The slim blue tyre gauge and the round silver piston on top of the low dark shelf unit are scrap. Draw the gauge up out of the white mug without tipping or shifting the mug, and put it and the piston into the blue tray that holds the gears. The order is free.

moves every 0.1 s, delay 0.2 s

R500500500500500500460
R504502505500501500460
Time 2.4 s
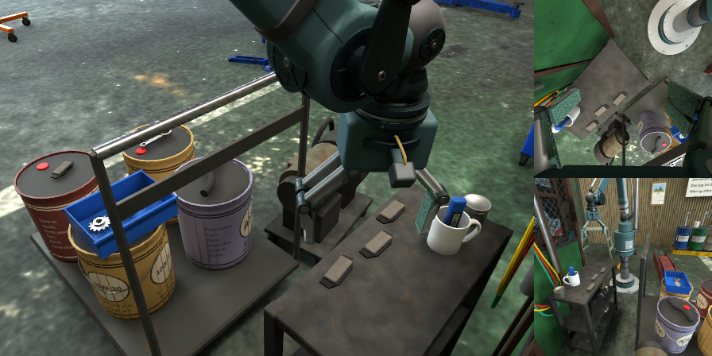C538 R535613363500600500400500499164e431440301

R510504512501502500460
R516507520504505500500
R520508524507511500460
R521508524509514499460
R519507522510515498460
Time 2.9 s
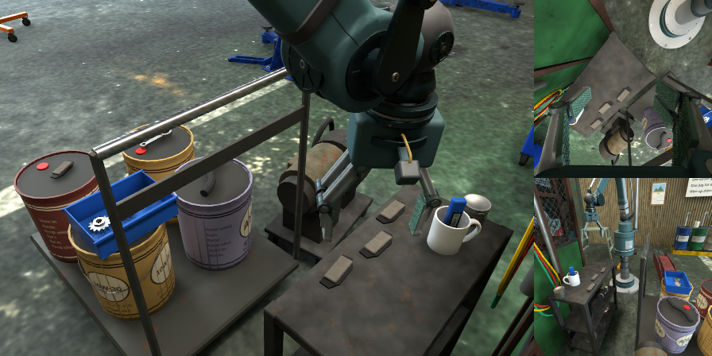C538 R541616371500600505400500509124e438442305

R517506520510516497460
R517507520510516497460
R516507519510516496462
R517507519509516495500
R517507519509515495500
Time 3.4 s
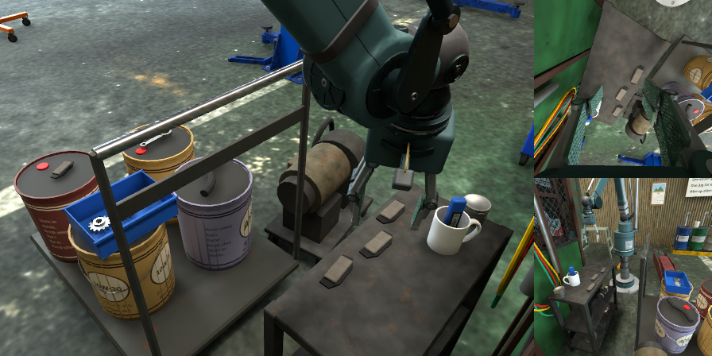C538 R551620382508598520407499538084e444444308

R517507519509515495500
R516507519509516494500
R516507520508516493500
R516508519508516493500
R517508519507516492500
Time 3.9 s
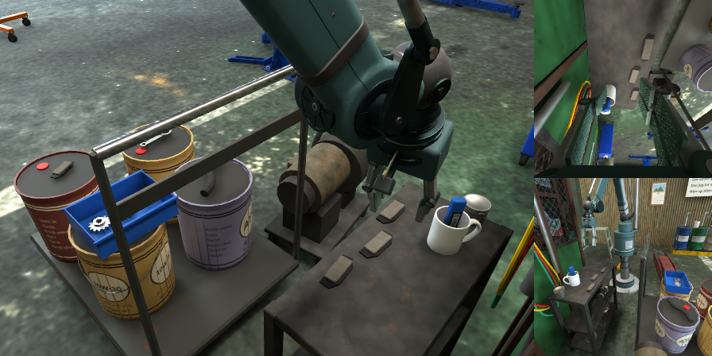C538 R560624393524592530423500563068e449446313

R517508519507516492500
R516507519506515492500
R517507518506515492500
R517509519505516491500
R516508518504516491500
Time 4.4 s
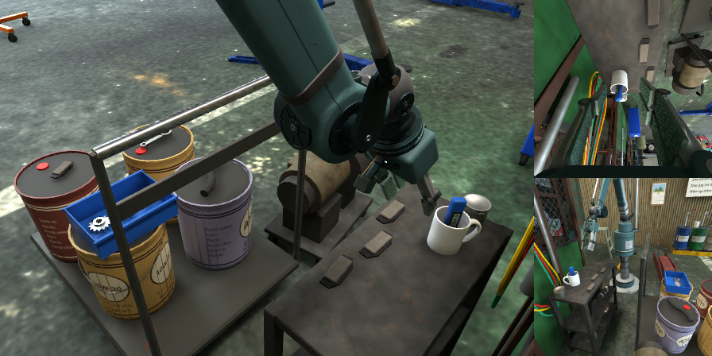C538 R569629404545584530445500583068e454451322

R516508519504516491500
R517508518504516491500
R516509519503516491500
R516509518502516490500
R516509519501516490500
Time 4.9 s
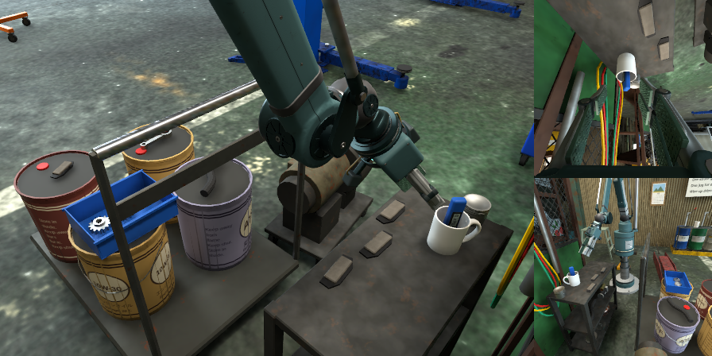C538 R578634414565573519472499596068e461459337

R517510521501515490500
R520512524500515491500
R520512523500512493500
R516509519500506496500
R509505510500502498500
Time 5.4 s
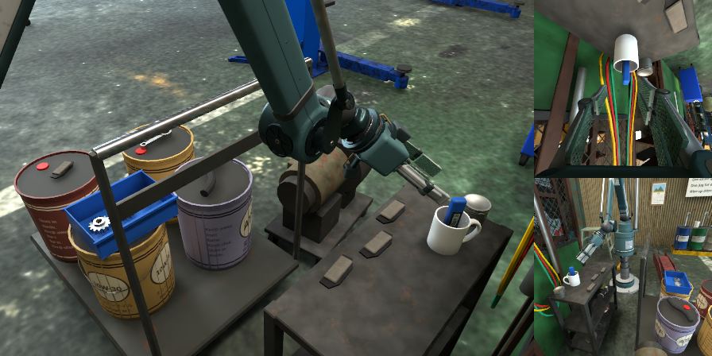C538 R588640426579562501499500600068e468473357

hold
R500500501
hold
hold
R504504499500500497500
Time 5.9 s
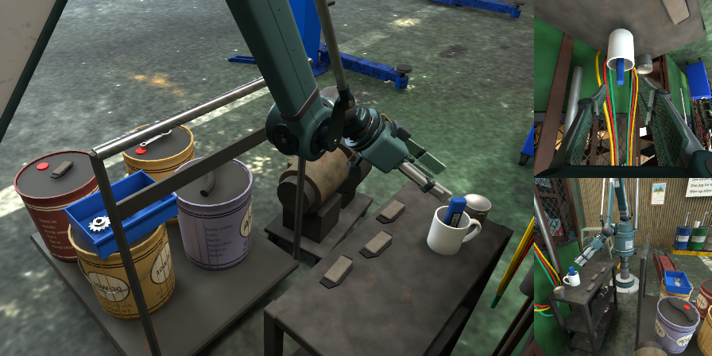C538 R591641429580560500501500600068e470476360

R510511498500499492500
R516518497500498487500
R518520497500498483500
R517520498499499484500
R515518497499499487500
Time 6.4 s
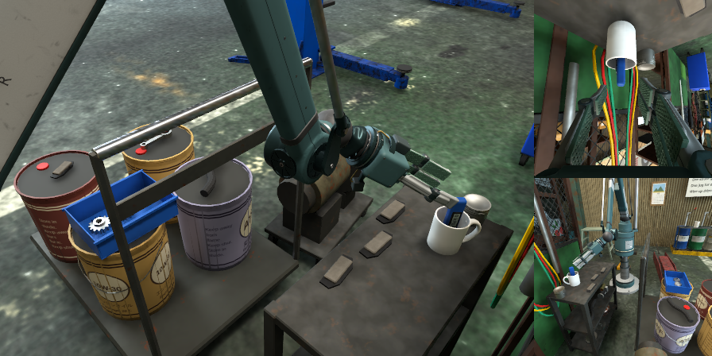C538 R597648427589545502498499600068e477488368

R513516497500499492500
R511514498500500497500
R507508498
R503503499
hold
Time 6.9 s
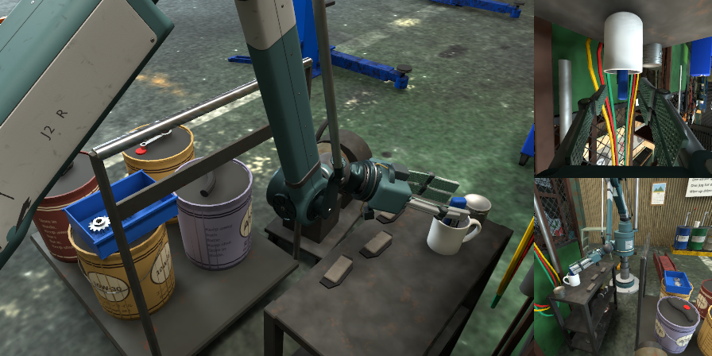C538 R603656426595532503497500600068e486502374

R500501500500500501460
R500500500500500500460
R500500500500500500460
R499500500500500500460
R500500500500500500460
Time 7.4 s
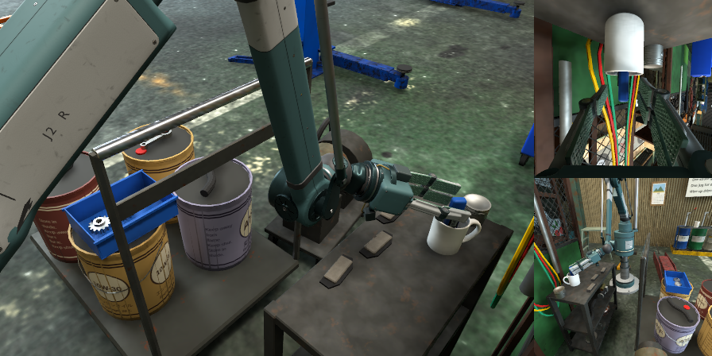C538 R603656426595532503497500600047e486501374

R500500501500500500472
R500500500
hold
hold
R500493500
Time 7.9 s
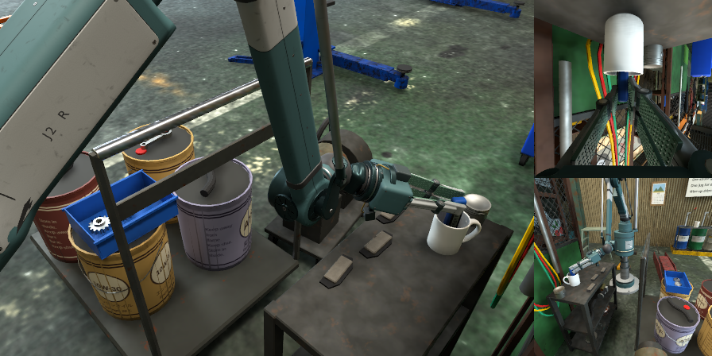C538 R603656426595532503497500600019e486501374

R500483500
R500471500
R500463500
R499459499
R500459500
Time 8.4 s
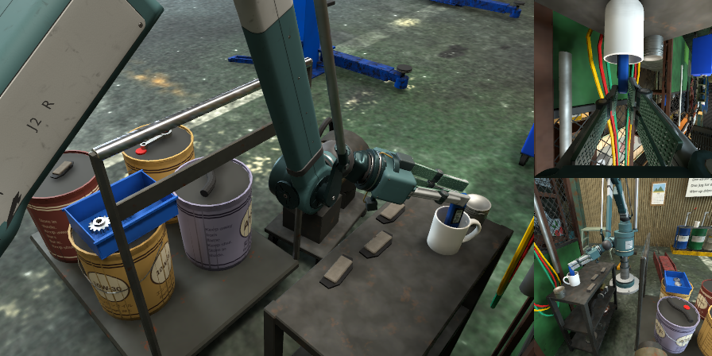C538 R603645426594534502497500600020e481492369

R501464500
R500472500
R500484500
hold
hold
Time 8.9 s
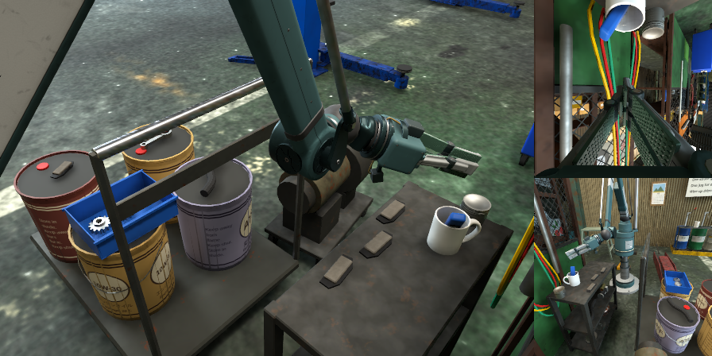C538 R603628426594534503497500600000e474479361

hold
R496507497503502499540
R492513494507504498540
R490517493510506496540
R490518492511508495540
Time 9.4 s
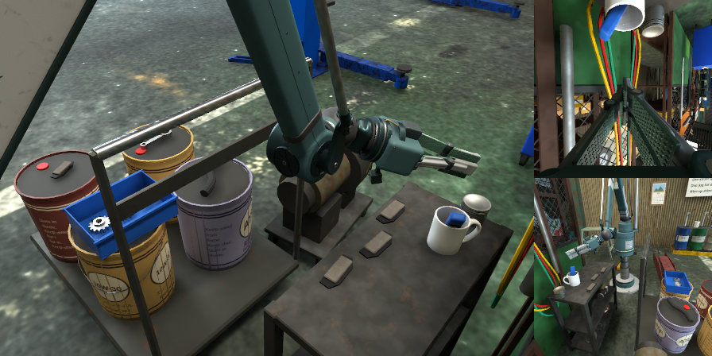C538 R601630425595531502499495600000e475482363

R491519493512510494540
R491519493513510494536
R492520494512510494500
R493519492512511494500
R495521493512511494500
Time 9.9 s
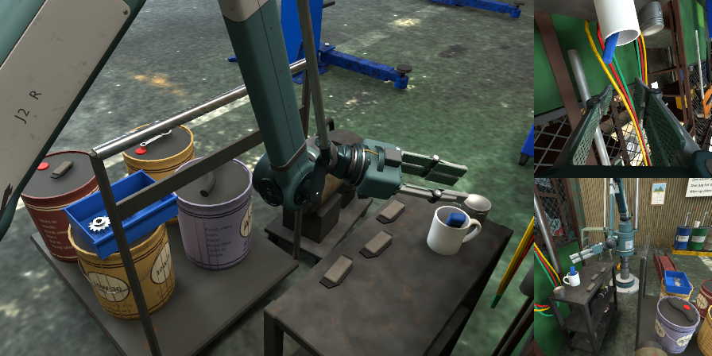C538 R596641421598520494512471595046e479495375

R496521494511511494500
R503523497509510495500
R509523498506508496500
R513521500503505498500
R512516501
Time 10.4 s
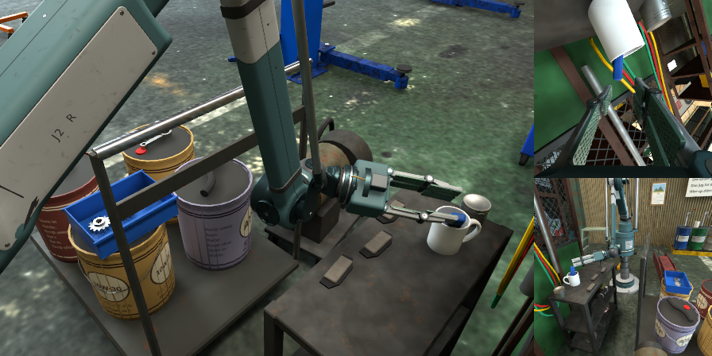C538 R597653418597512480523451584046e484512385

R510513501
R508511501
R504506500
R501502500
hold
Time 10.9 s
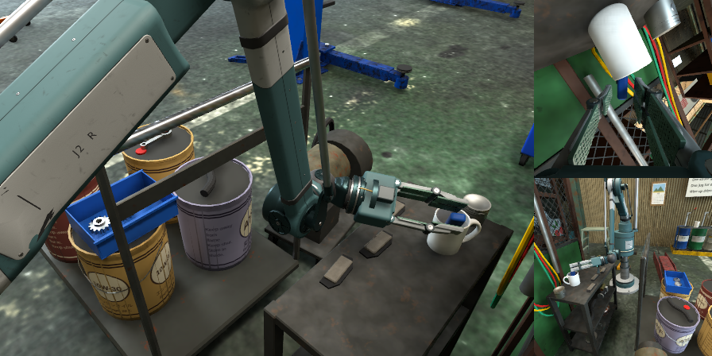C538 R602659418597511478524451584046e488519386

R500500500500500500460
R500500500500500500460
R500500500500500500460
R500500500
hold
R500500500500500500464
hold
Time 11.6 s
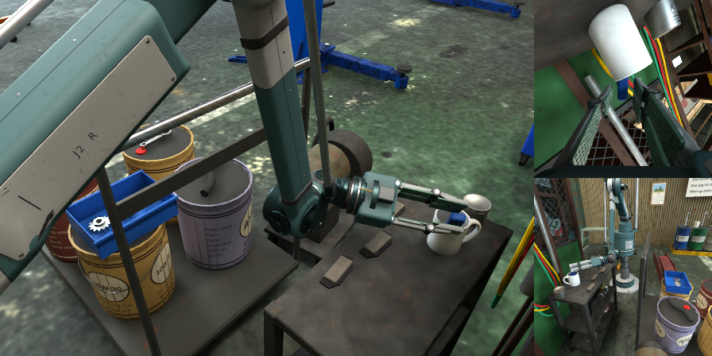C538 R601659418597511478524451584026e488519386

hold
R500494499
R499484496
R498473493
R497464491
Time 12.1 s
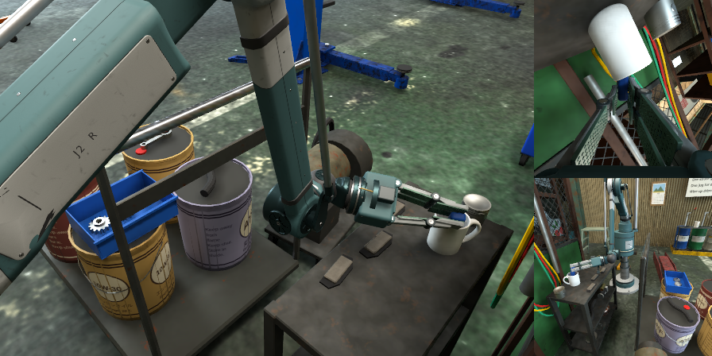C538 R601657418597511478525451584019e487516385

R497459490
R497458489
R497464490
R498471492
R499482496
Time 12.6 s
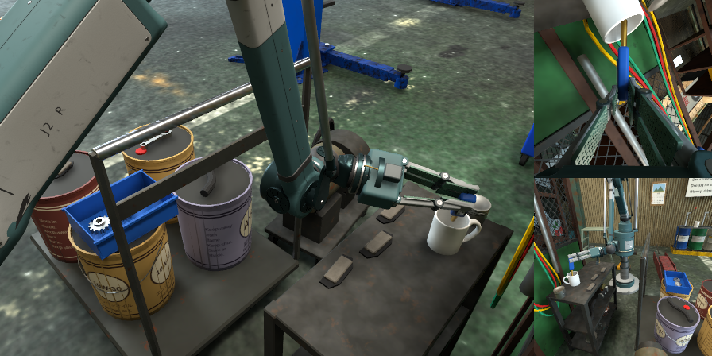C538 R600637413597513478525451583019e480496375

R500493498
R500499500
hold
hold
R500489501
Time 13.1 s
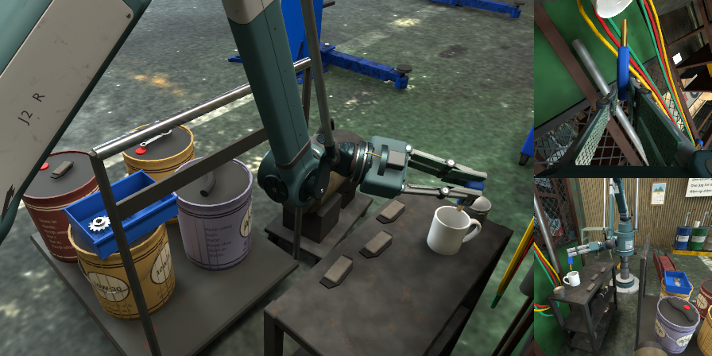C538 R599631411597511478524451584019e479494373

R497477502
R489464505500498501500
R481458509500496502500
R473455512500495503500
R468459516499493503500
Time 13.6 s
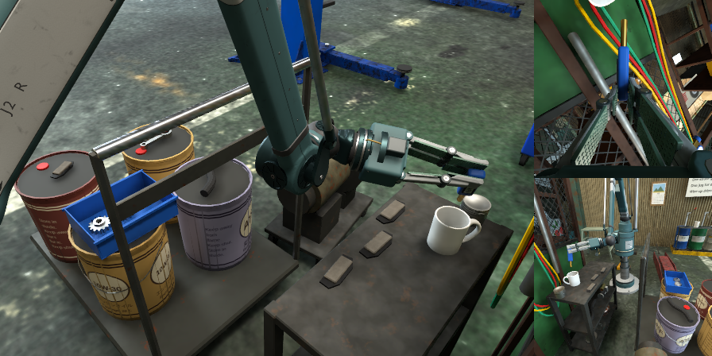C538 R596619413597514480524451584019e470481366

R465462518499491504500
R465465519499489506500
R463468519499488508500
R461471520499487509500
R459472521498486509500
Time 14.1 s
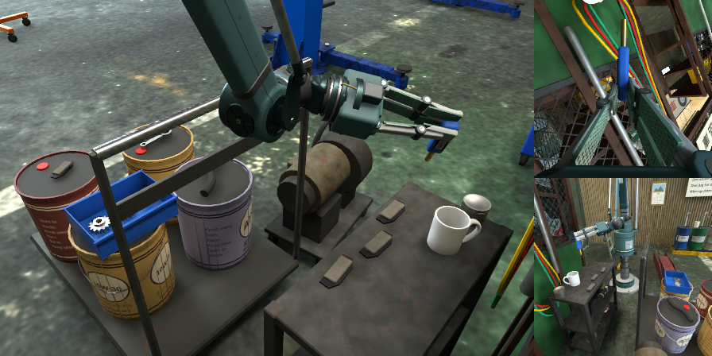C538 R578598422596525493518455588019e448458348

R458473522498486509500
R456475523498486510500
R455477524498486510500
R454479524497486510500
R454481524497487510500
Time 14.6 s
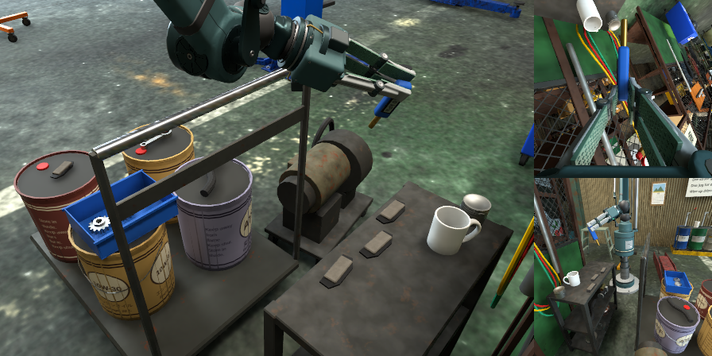C538 R554583434589544513506462592019e426444325

R453483525497487510500
R452486525497487510500
R452489525497487511500
R451491526496487511500
R450493525496487511500
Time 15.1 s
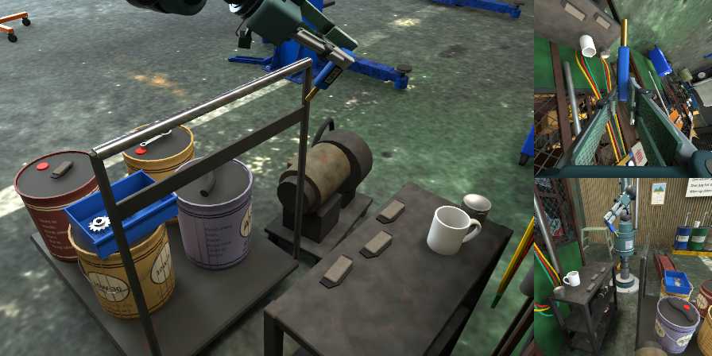C538 R528573447574562527492469595019e414438308

R450496525496488511500
R450499525495488511500
R450502526494488511500
R449505525494488511500
R449508525494489512500
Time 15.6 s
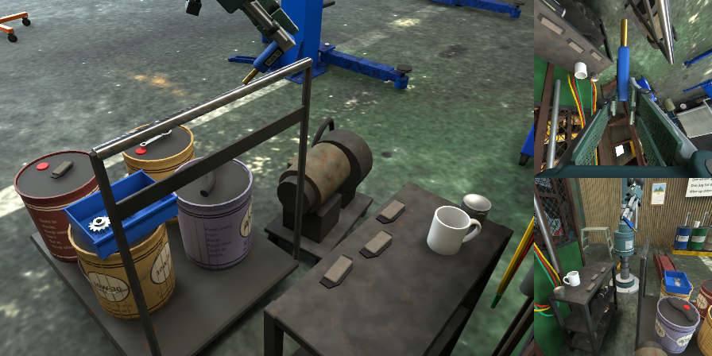C538 R500570460554577533477476594019e410437304

R450511524493489512500
R451515523493489511500
R451519522493489511500
R452523522492490511500
R454526520491490511500
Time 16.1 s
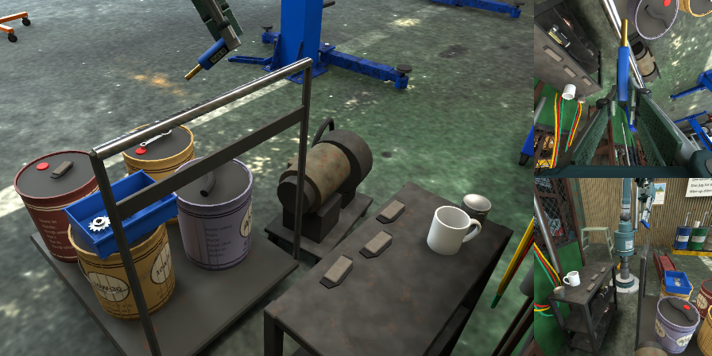C538 R472576472533589531462482591019e410439312

R455529519491490511500
R457532518491490511500
R458536517491491510500
R462539515490491510500
R463541513490491510500
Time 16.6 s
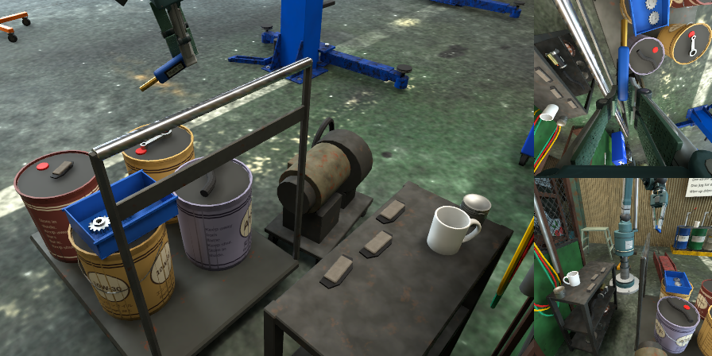C538 R447591482513597520448490585019e411444332

R466544512490492509500
R468546510490492508500
R471548509490492508500
R473549508490492507500
R475551507492494505500
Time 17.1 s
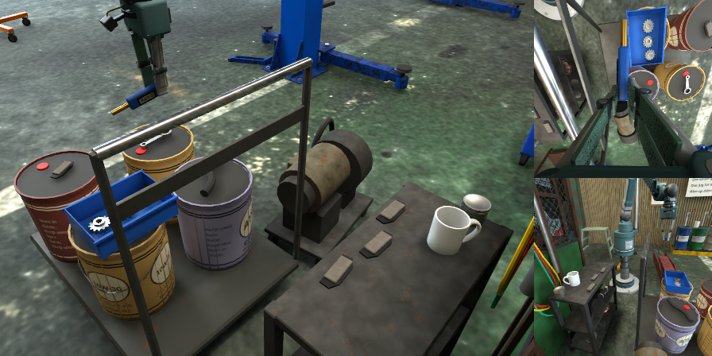C538 R427615487497600503436496577019e412455357

R477552505494495504500
R480551503496496503500
R483548503497498502500
R486539502
R491527501
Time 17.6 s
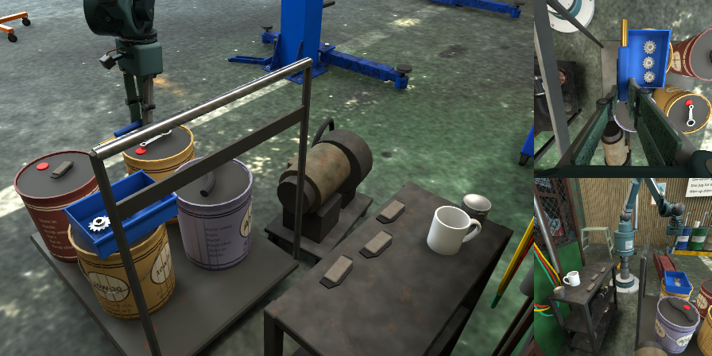C538 R415642490491599490429500571019e411470379

R496513500
R499504500
hold
hold
R497509501
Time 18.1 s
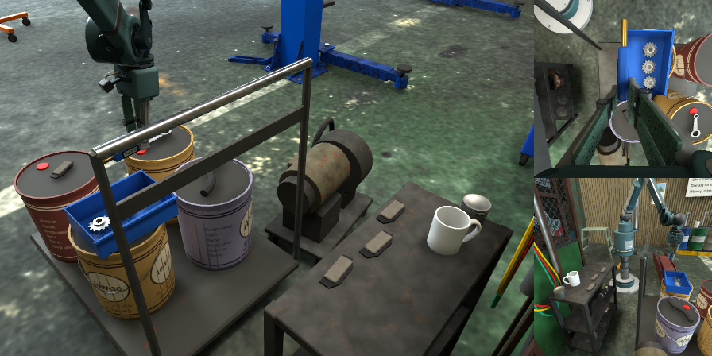C538 R411652490490599490429500570019e410474383

R493520501
R488532501
R484539501
R482545502
R482547501
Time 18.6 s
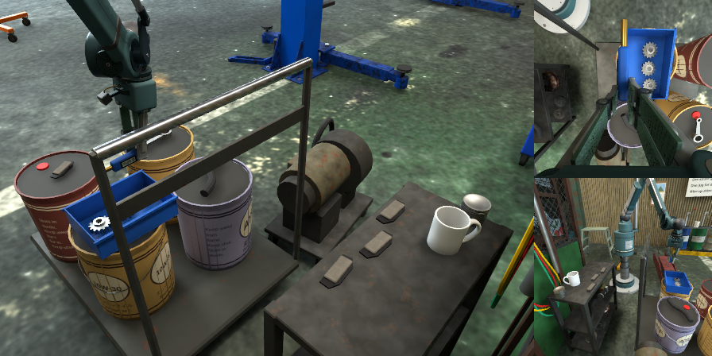C538 R406666491490599490429500571019e408481391

R483548501
R483547502
R484547502
R486548501
R490549501
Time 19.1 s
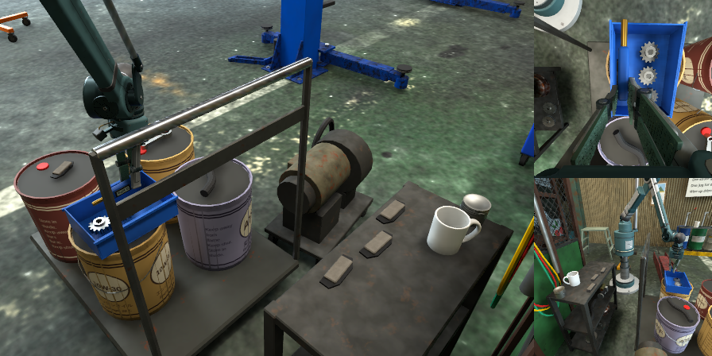C538 R397693491490599490429500570019e403499406

R493549501
R497544500
R499538500
R500528500
R500520500
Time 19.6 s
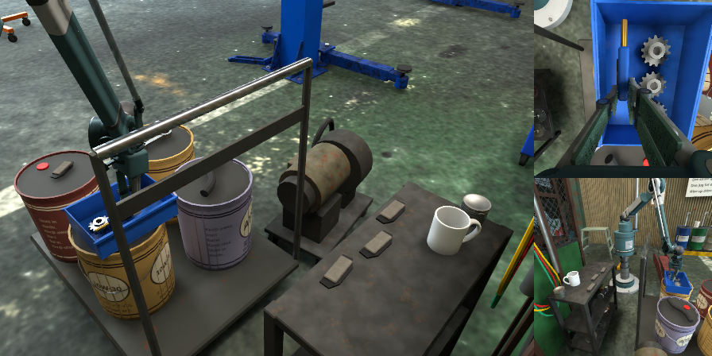C538 R393718491490599490429500571019e402519417

R501514500
R501512500500500500511
R500507500
hold
hold
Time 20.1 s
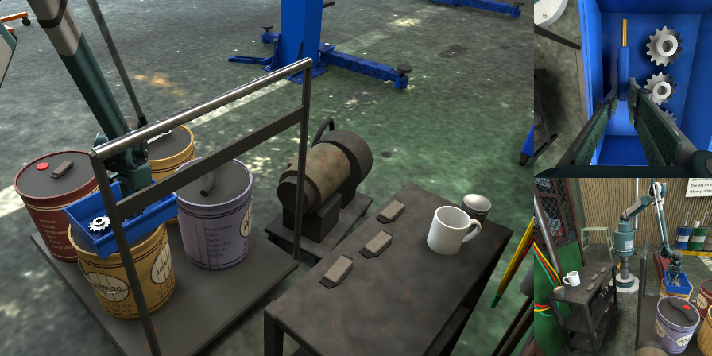C538 R394726491490599490429500571019e402526420

hold
hold
R500498500
R500491500
R500482500
R500470500
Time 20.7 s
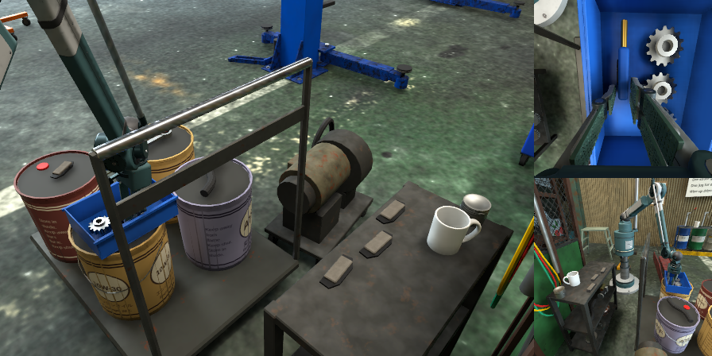C538 R394726491490599490429500571030e402524420

R500461500
R500457500
R500460500
R500469500
R500479500
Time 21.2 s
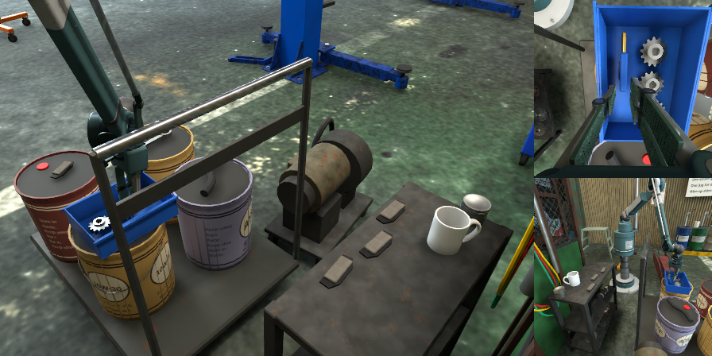C538 R394706492490599490429500571030e402508411

R500491500
hold
hold
R500500500
R500498500500500500540
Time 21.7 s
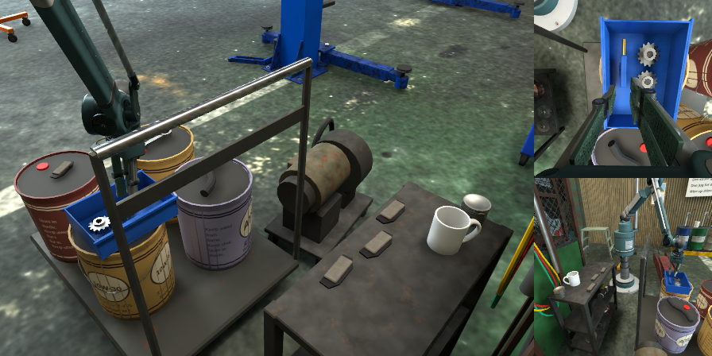C538 R394699491490599490429500571030e402504409

R500489500500500500540
R500478500500500500540
R501464500500500500540
R502453499500500500540
R503447497501500500540
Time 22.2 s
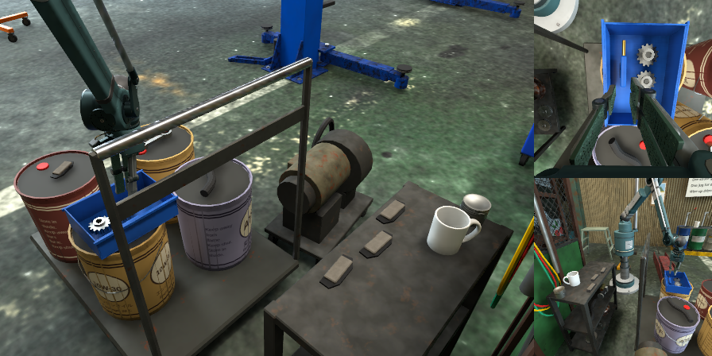C538 R394692491490599489429500571041e402497404

R503446497501500500530
R505446496
R507447495
R508447493
R509447492501500499500
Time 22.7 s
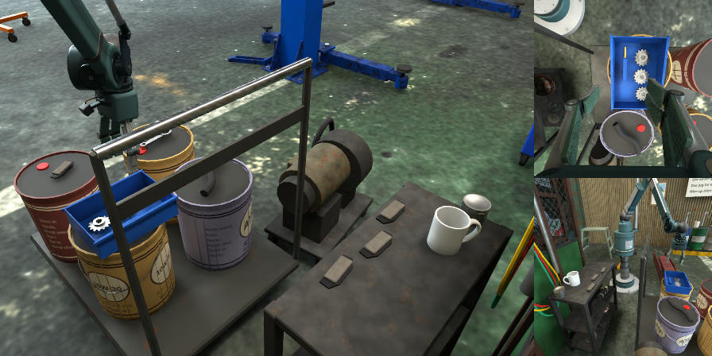C538 R396662490490599490429500570100e403477387

R512447491
R514448490
R517450490
R519451488501500499500
R522453487
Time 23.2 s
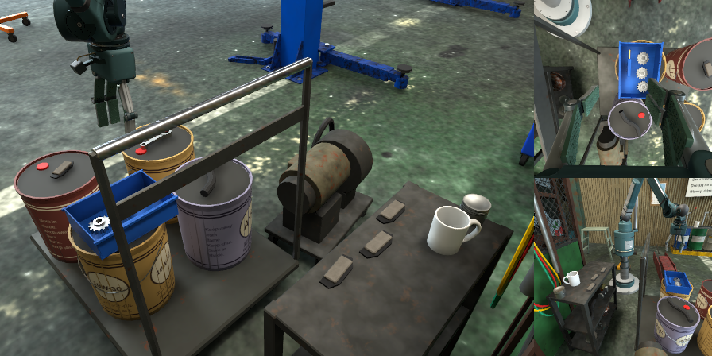C538 R402633485491599491429500570100e405461367

R525453485
R529456484500500499500
R532459482
R535462482501500499500
R538465482
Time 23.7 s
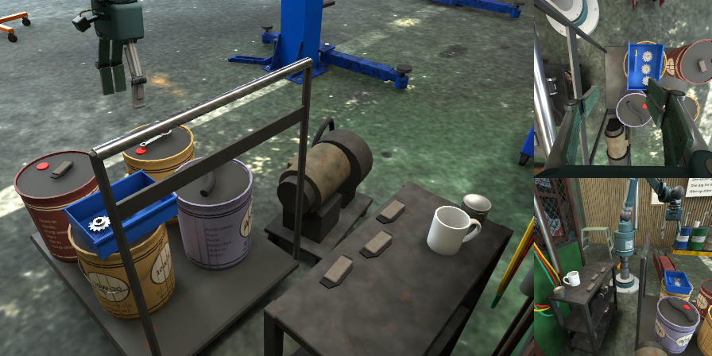C538 R416607477492599493429500570100e409450347

R542470481500500498500
R546475481500500498500
R547479480
R549483481500500498500
R551488482
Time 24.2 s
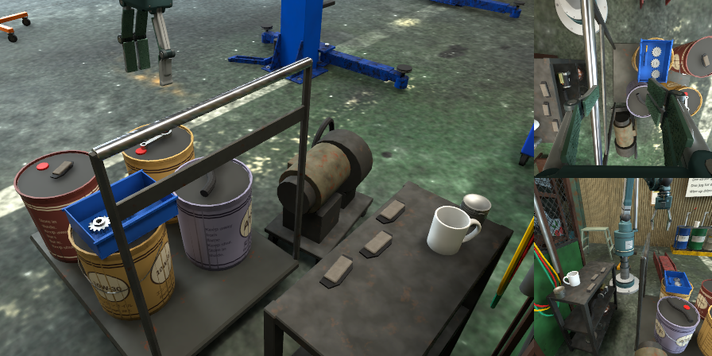C538 R438590467493600494429499570100e414444331

R552492482500499498500
R553497483500497498500
R554500483500496497500
R555503485500496497500
R554506486500495497500
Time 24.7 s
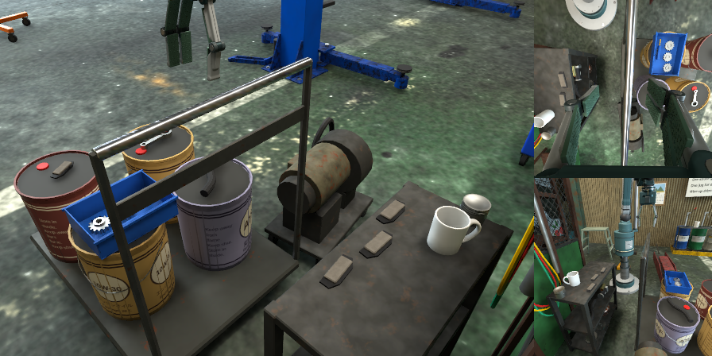C538 R466585458493600495427498568100e419443326

R554509487500495497500
R553512488500495498500
R553514489500495498500
R553515490500495497500
R553517491500495497500
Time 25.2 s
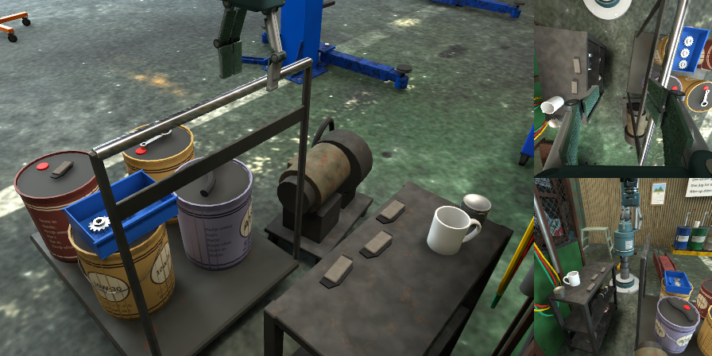C538 R495589451495600496421498561100e429445329

R553519492501495498500
R553520493501495498500
R552521493500495497500
R551523494500495497500
R551524495501495498500
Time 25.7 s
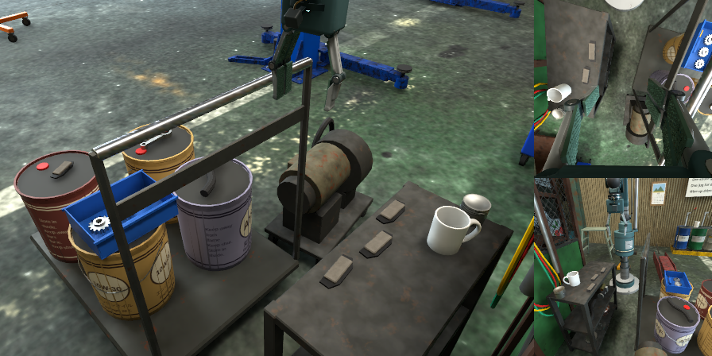C538 R523599446496600498415498553100e443451336

R551525496501495498500
R551525497501495497500
R550526497501495497500
R550527497500496498500
R549528499500497498500
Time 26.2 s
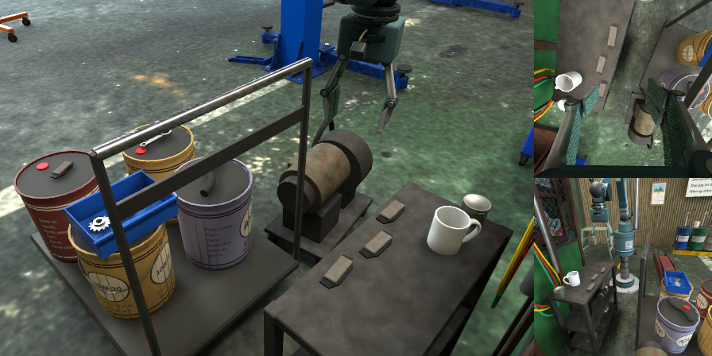C538 R551612444498600499410499544100e460461344

R548529499501498498500
R547529499
R548530500
R548531502
R548531502
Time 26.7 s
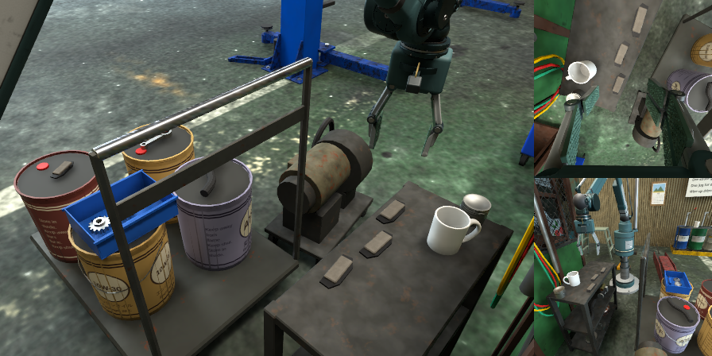C538 R577627443498600499408499540100e478476352

R547531502
R547532503
R546533504
R545533505
R546534505
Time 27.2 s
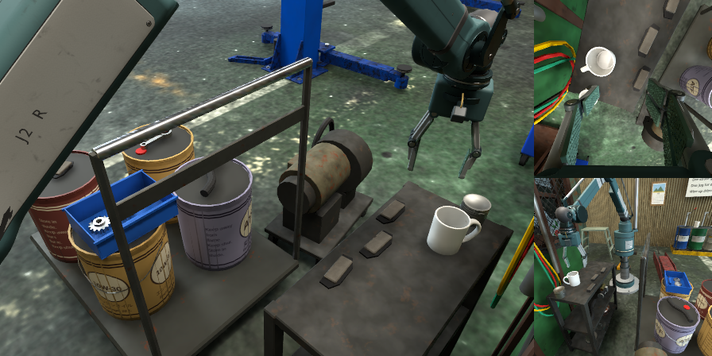C538 R603644445498600499409499540100e496497359

R545534506
R543533507
R539531507
R530525506
R521517505
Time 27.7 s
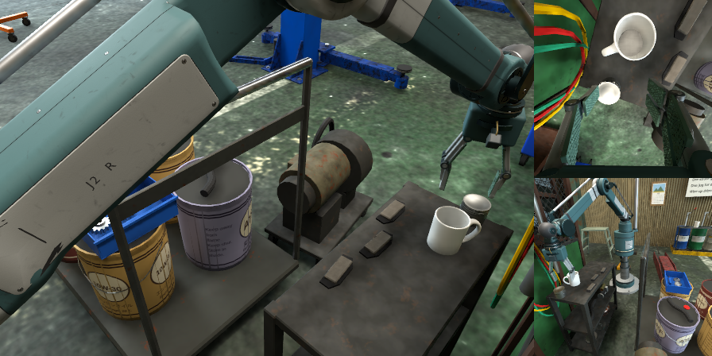C538 R626661449498600499409499540100e512524364

R510509503
hold
hold
hold
R501508500
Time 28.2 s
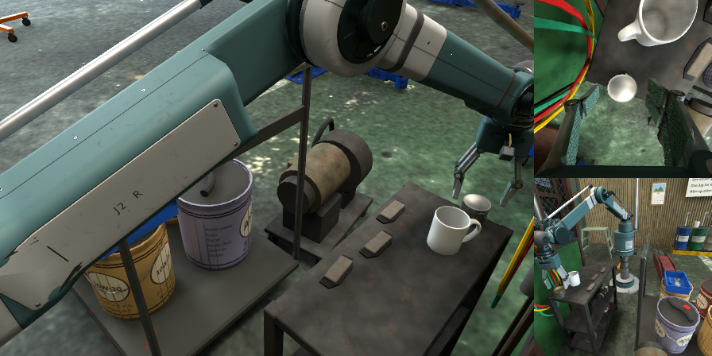C538 R634668450499600499409500541100e515531365

R501515500
R501519500
R501517500
R501515500
R500512500
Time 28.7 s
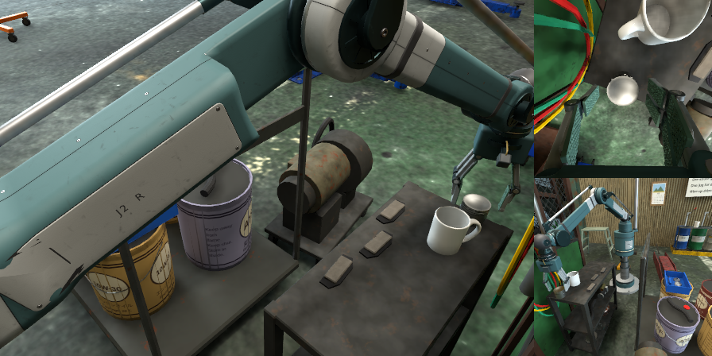C538 R634674450500600500409500540100e516535366

R500507500
hold
hold
R500500500500500500460
R500500500500500500460
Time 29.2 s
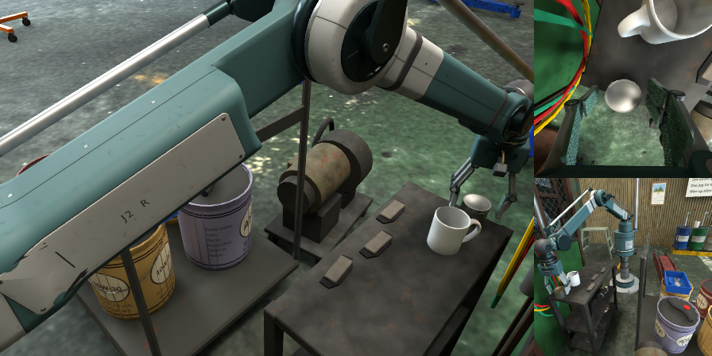C538 R634678450500600500409500540100e517537366

R500500500500500500460
hold
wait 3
R500500500500500500460
R500500500500500500460
R500500500500500500490
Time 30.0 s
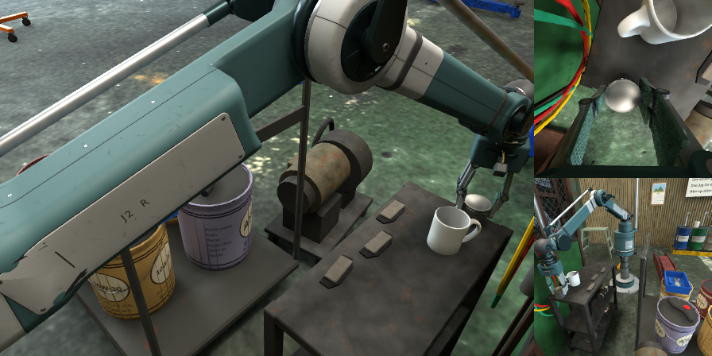C538 R634678450500600500409500540065e517537366

R500496500500500500490
R500488500500500500490
R500477500
R500468500
R500468500
R500475500
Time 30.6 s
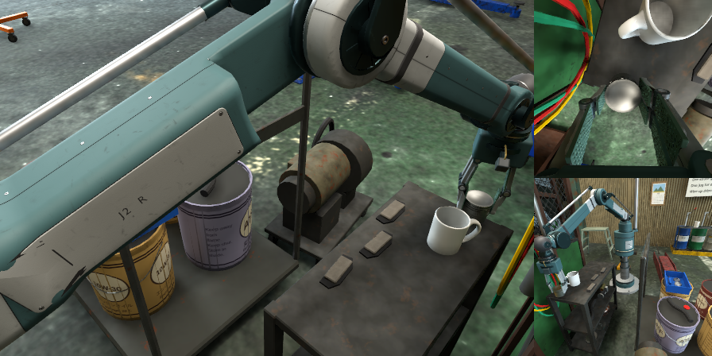C538 R635671450500600500409500540065e515532365

R500485500
hold
hold
hold
hold
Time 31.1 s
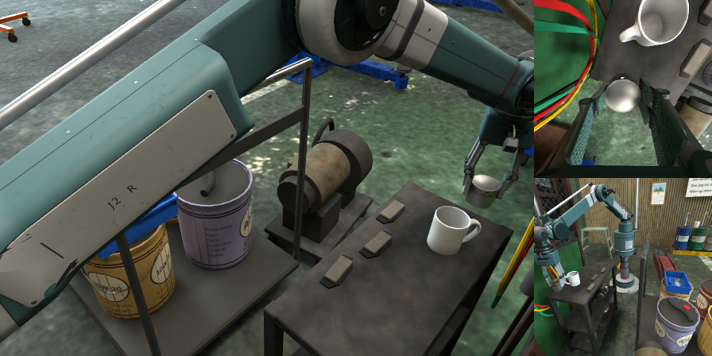C538 R634662450500600500409500540065e514528364

R492493503
R483485507
R472477511
R465472514500498500500
R460468516500497501500
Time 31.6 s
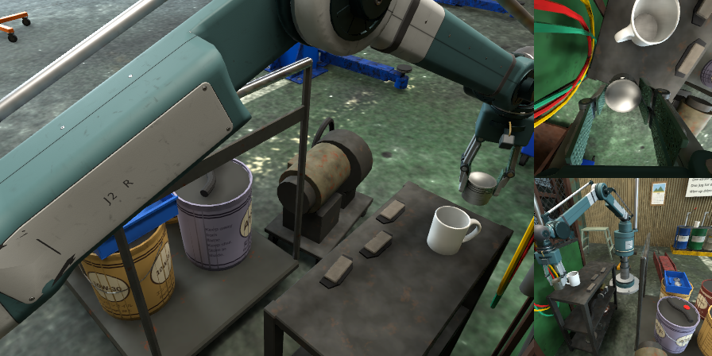C538 R629658452500600500409500540065e509520364

R459467517500497501500
R458468517499497501500
R458468516499496501500
R459469517500496502500
R459468517500496502500
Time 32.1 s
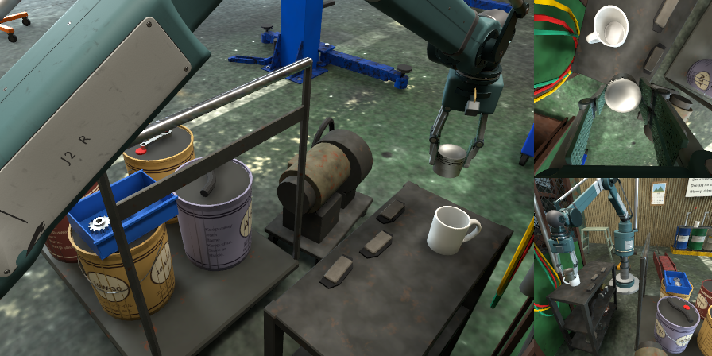C538 R607641461501600500407501535065e494500365

R458468517500496501500
R457469517500496501500
R458469517500497501500
R458470517500497501500
R457470517500496501500
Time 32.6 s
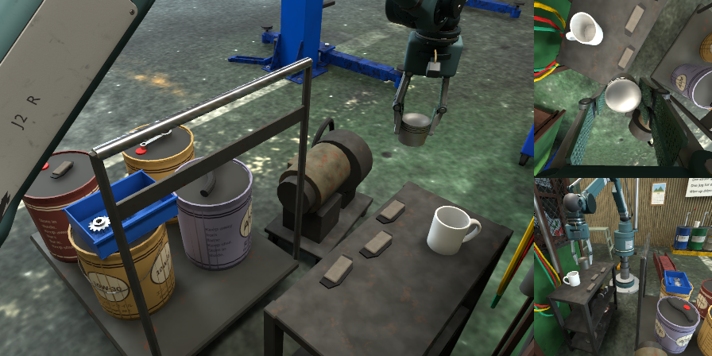C538 R584624470501600500404501528065e479486364

R457471517500496501500
R457471517500496501500
R457472517500496501500
R456472517500496501500
R456473517500496501500
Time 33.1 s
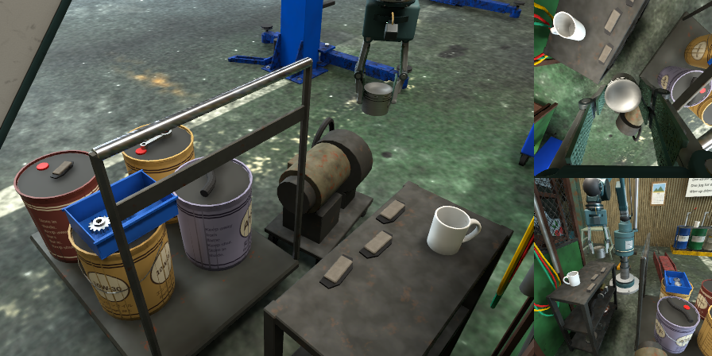C538 R560608480501600500402501521065e464475363

R455474517500496501500
R455475517500496501500
R455477516500496501500
R453478517501496501500
R452480517501497501500
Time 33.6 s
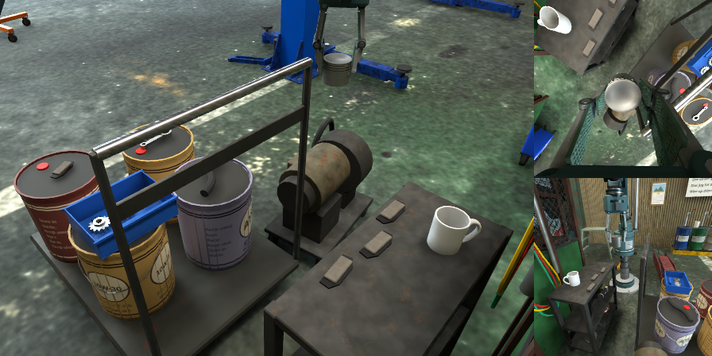C538 R535593489501600499401501514065e451467361

R451481517500497501500
R451485517500496501500
R450487516500496501500
R449491516
R448496515500499502500
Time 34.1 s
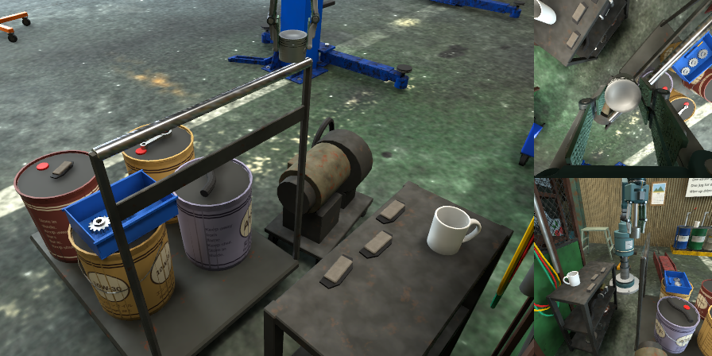C538 R508583498501600499400501507065e438462360

R448502514
R449507513
R449514512
R451520510
R454526508
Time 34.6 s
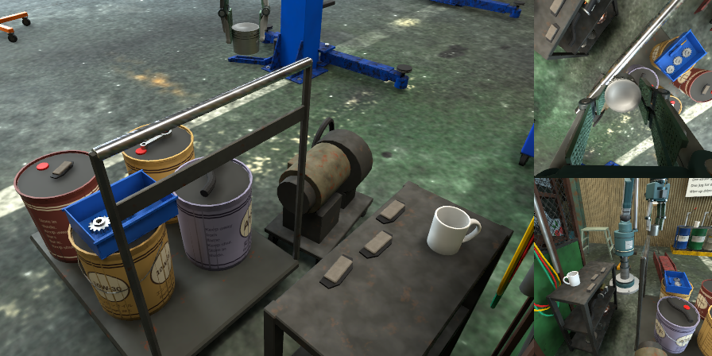C538 R479584506501600499400501505065e428460362

R457531506
R460535505
R462537503500500501500
R464539502
R466541501
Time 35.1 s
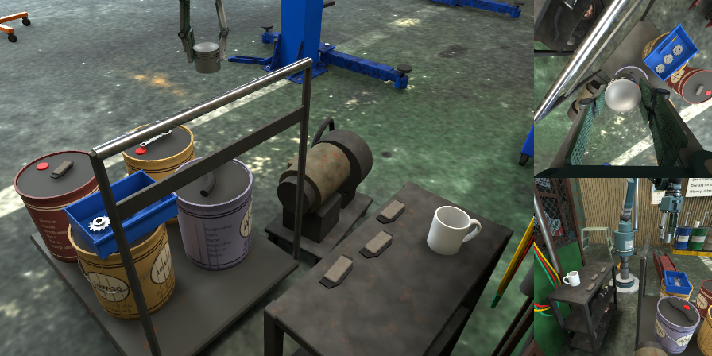C538 R455601509501600500400501505065e421463367

R468543501
R469544499
R471544499
R472544498
R473545498
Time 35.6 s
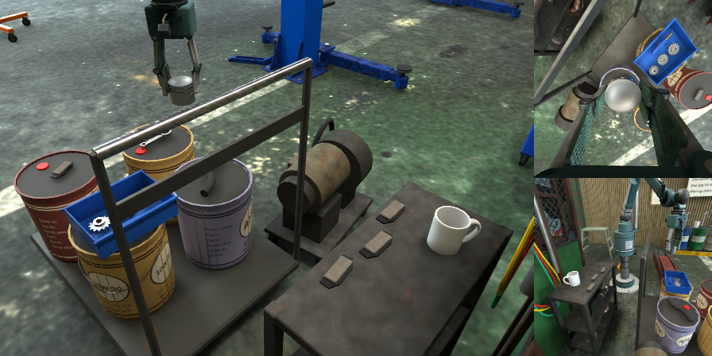C538 R437626509501600500400501505065e416469377

R474546498
R474546498
R474546497
R474546497
R475546497
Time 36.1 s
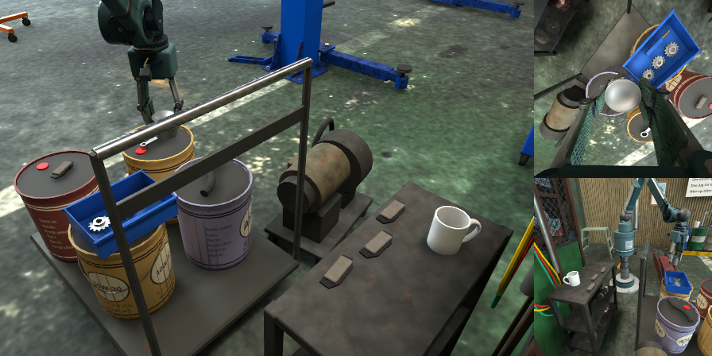C538 R422652508500600500400500505065e411480389

R476546497
R476546496
R478545496
R479541497
R483532498
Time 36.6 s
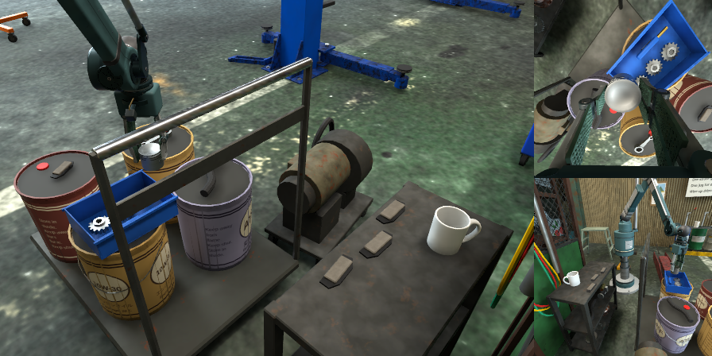C538 R408679506500600500400500505065e405494402

R489521498
R495509498
R498502500
hold
hold
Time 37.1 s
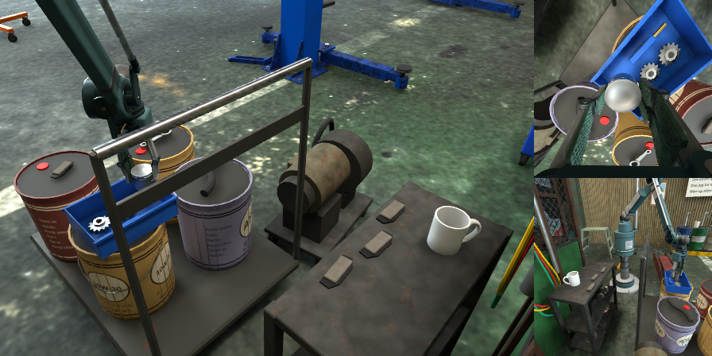C538 R402692505500600500400500505065e402501407

R501508500
R501520500500499500500
R500534500
R500542499
R500543500
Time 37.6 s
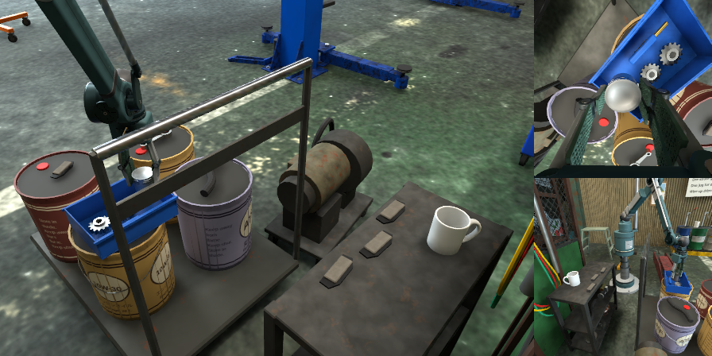C538 R402698505500600500400500504065e402507411

R500537500
R500527500
R500518500
R500514500
R500512500
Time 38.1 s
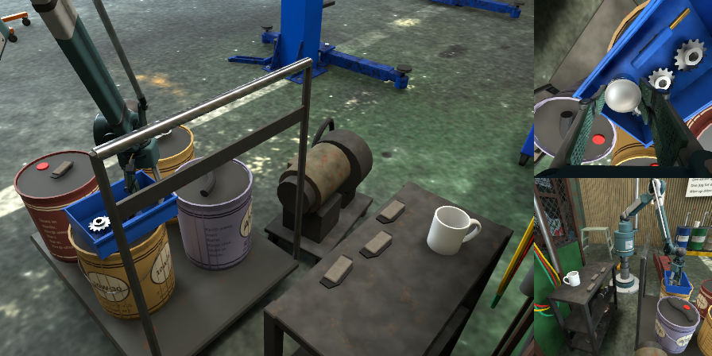C538 R402718505500600500400500504065e402521418

R500506500
hold
hold
R500500500500500500510
hold
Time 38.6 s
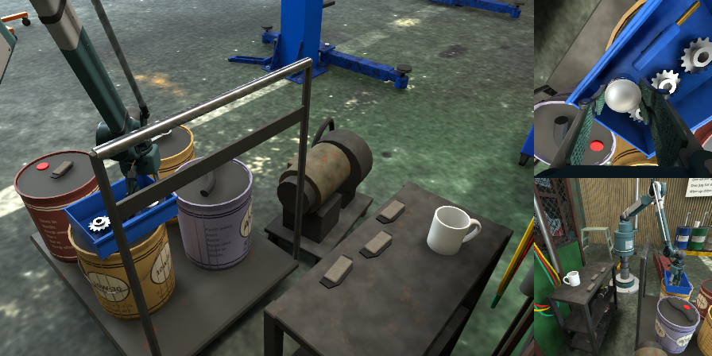C538 R402722505500600500400500504065e402524420

hold
hold
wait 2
R500498500
R500490500
R500479500
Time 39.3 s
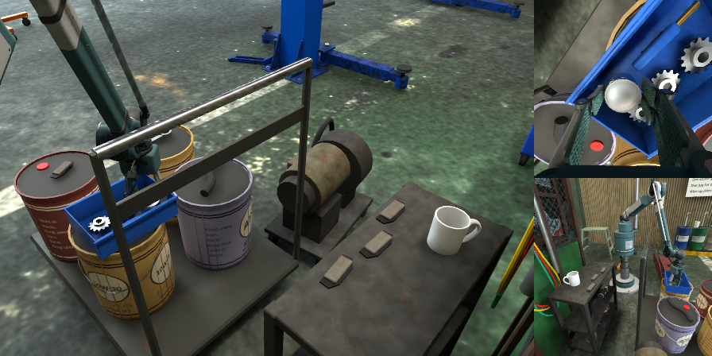C538 R402722505500600500400500504076e402524419

R500466499
R500456500501500500534
R500450500
R500449500
R500450500
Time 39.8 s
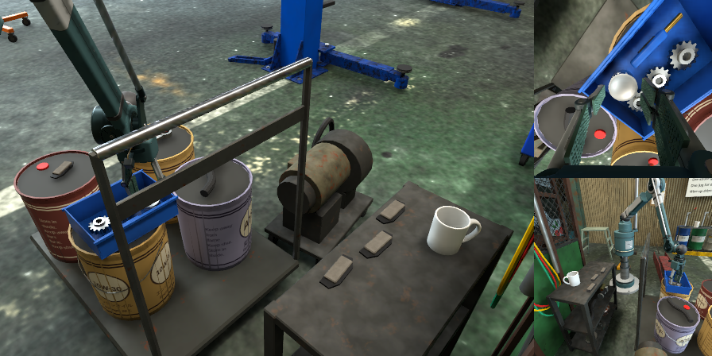C538 R402705505500600500400500504076e402508411

R500455500
R500465500
R500477500
R500489500
hold
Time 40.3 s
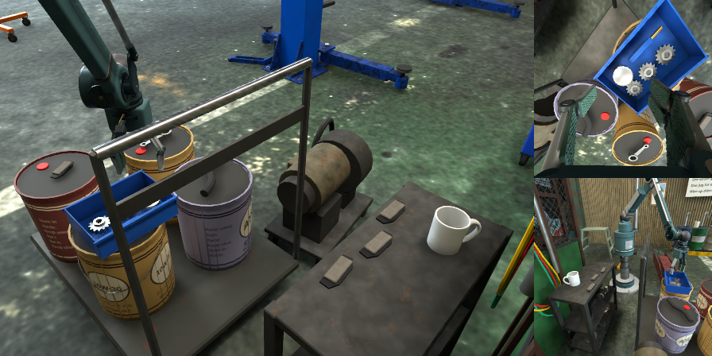C538 R402682505500600500400500504110e402493401

hold
hold
hold
hold
hold
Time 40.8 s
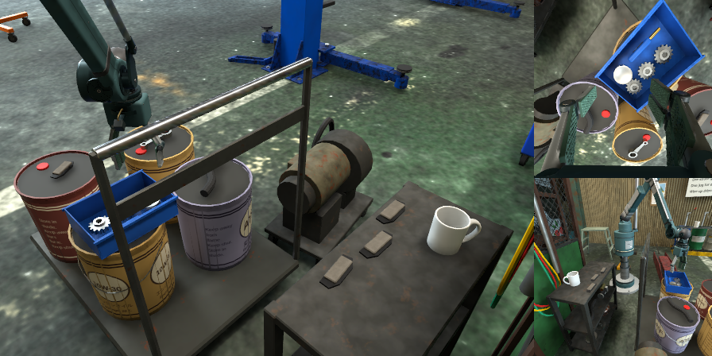C538 R402680505500600500400500504110e402492401

hold
hold
hold
hold
hold
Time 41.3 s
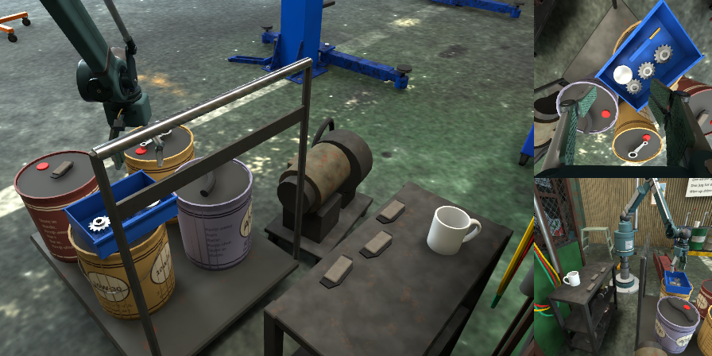C538 R402680505500600500400500504110e402492401

done
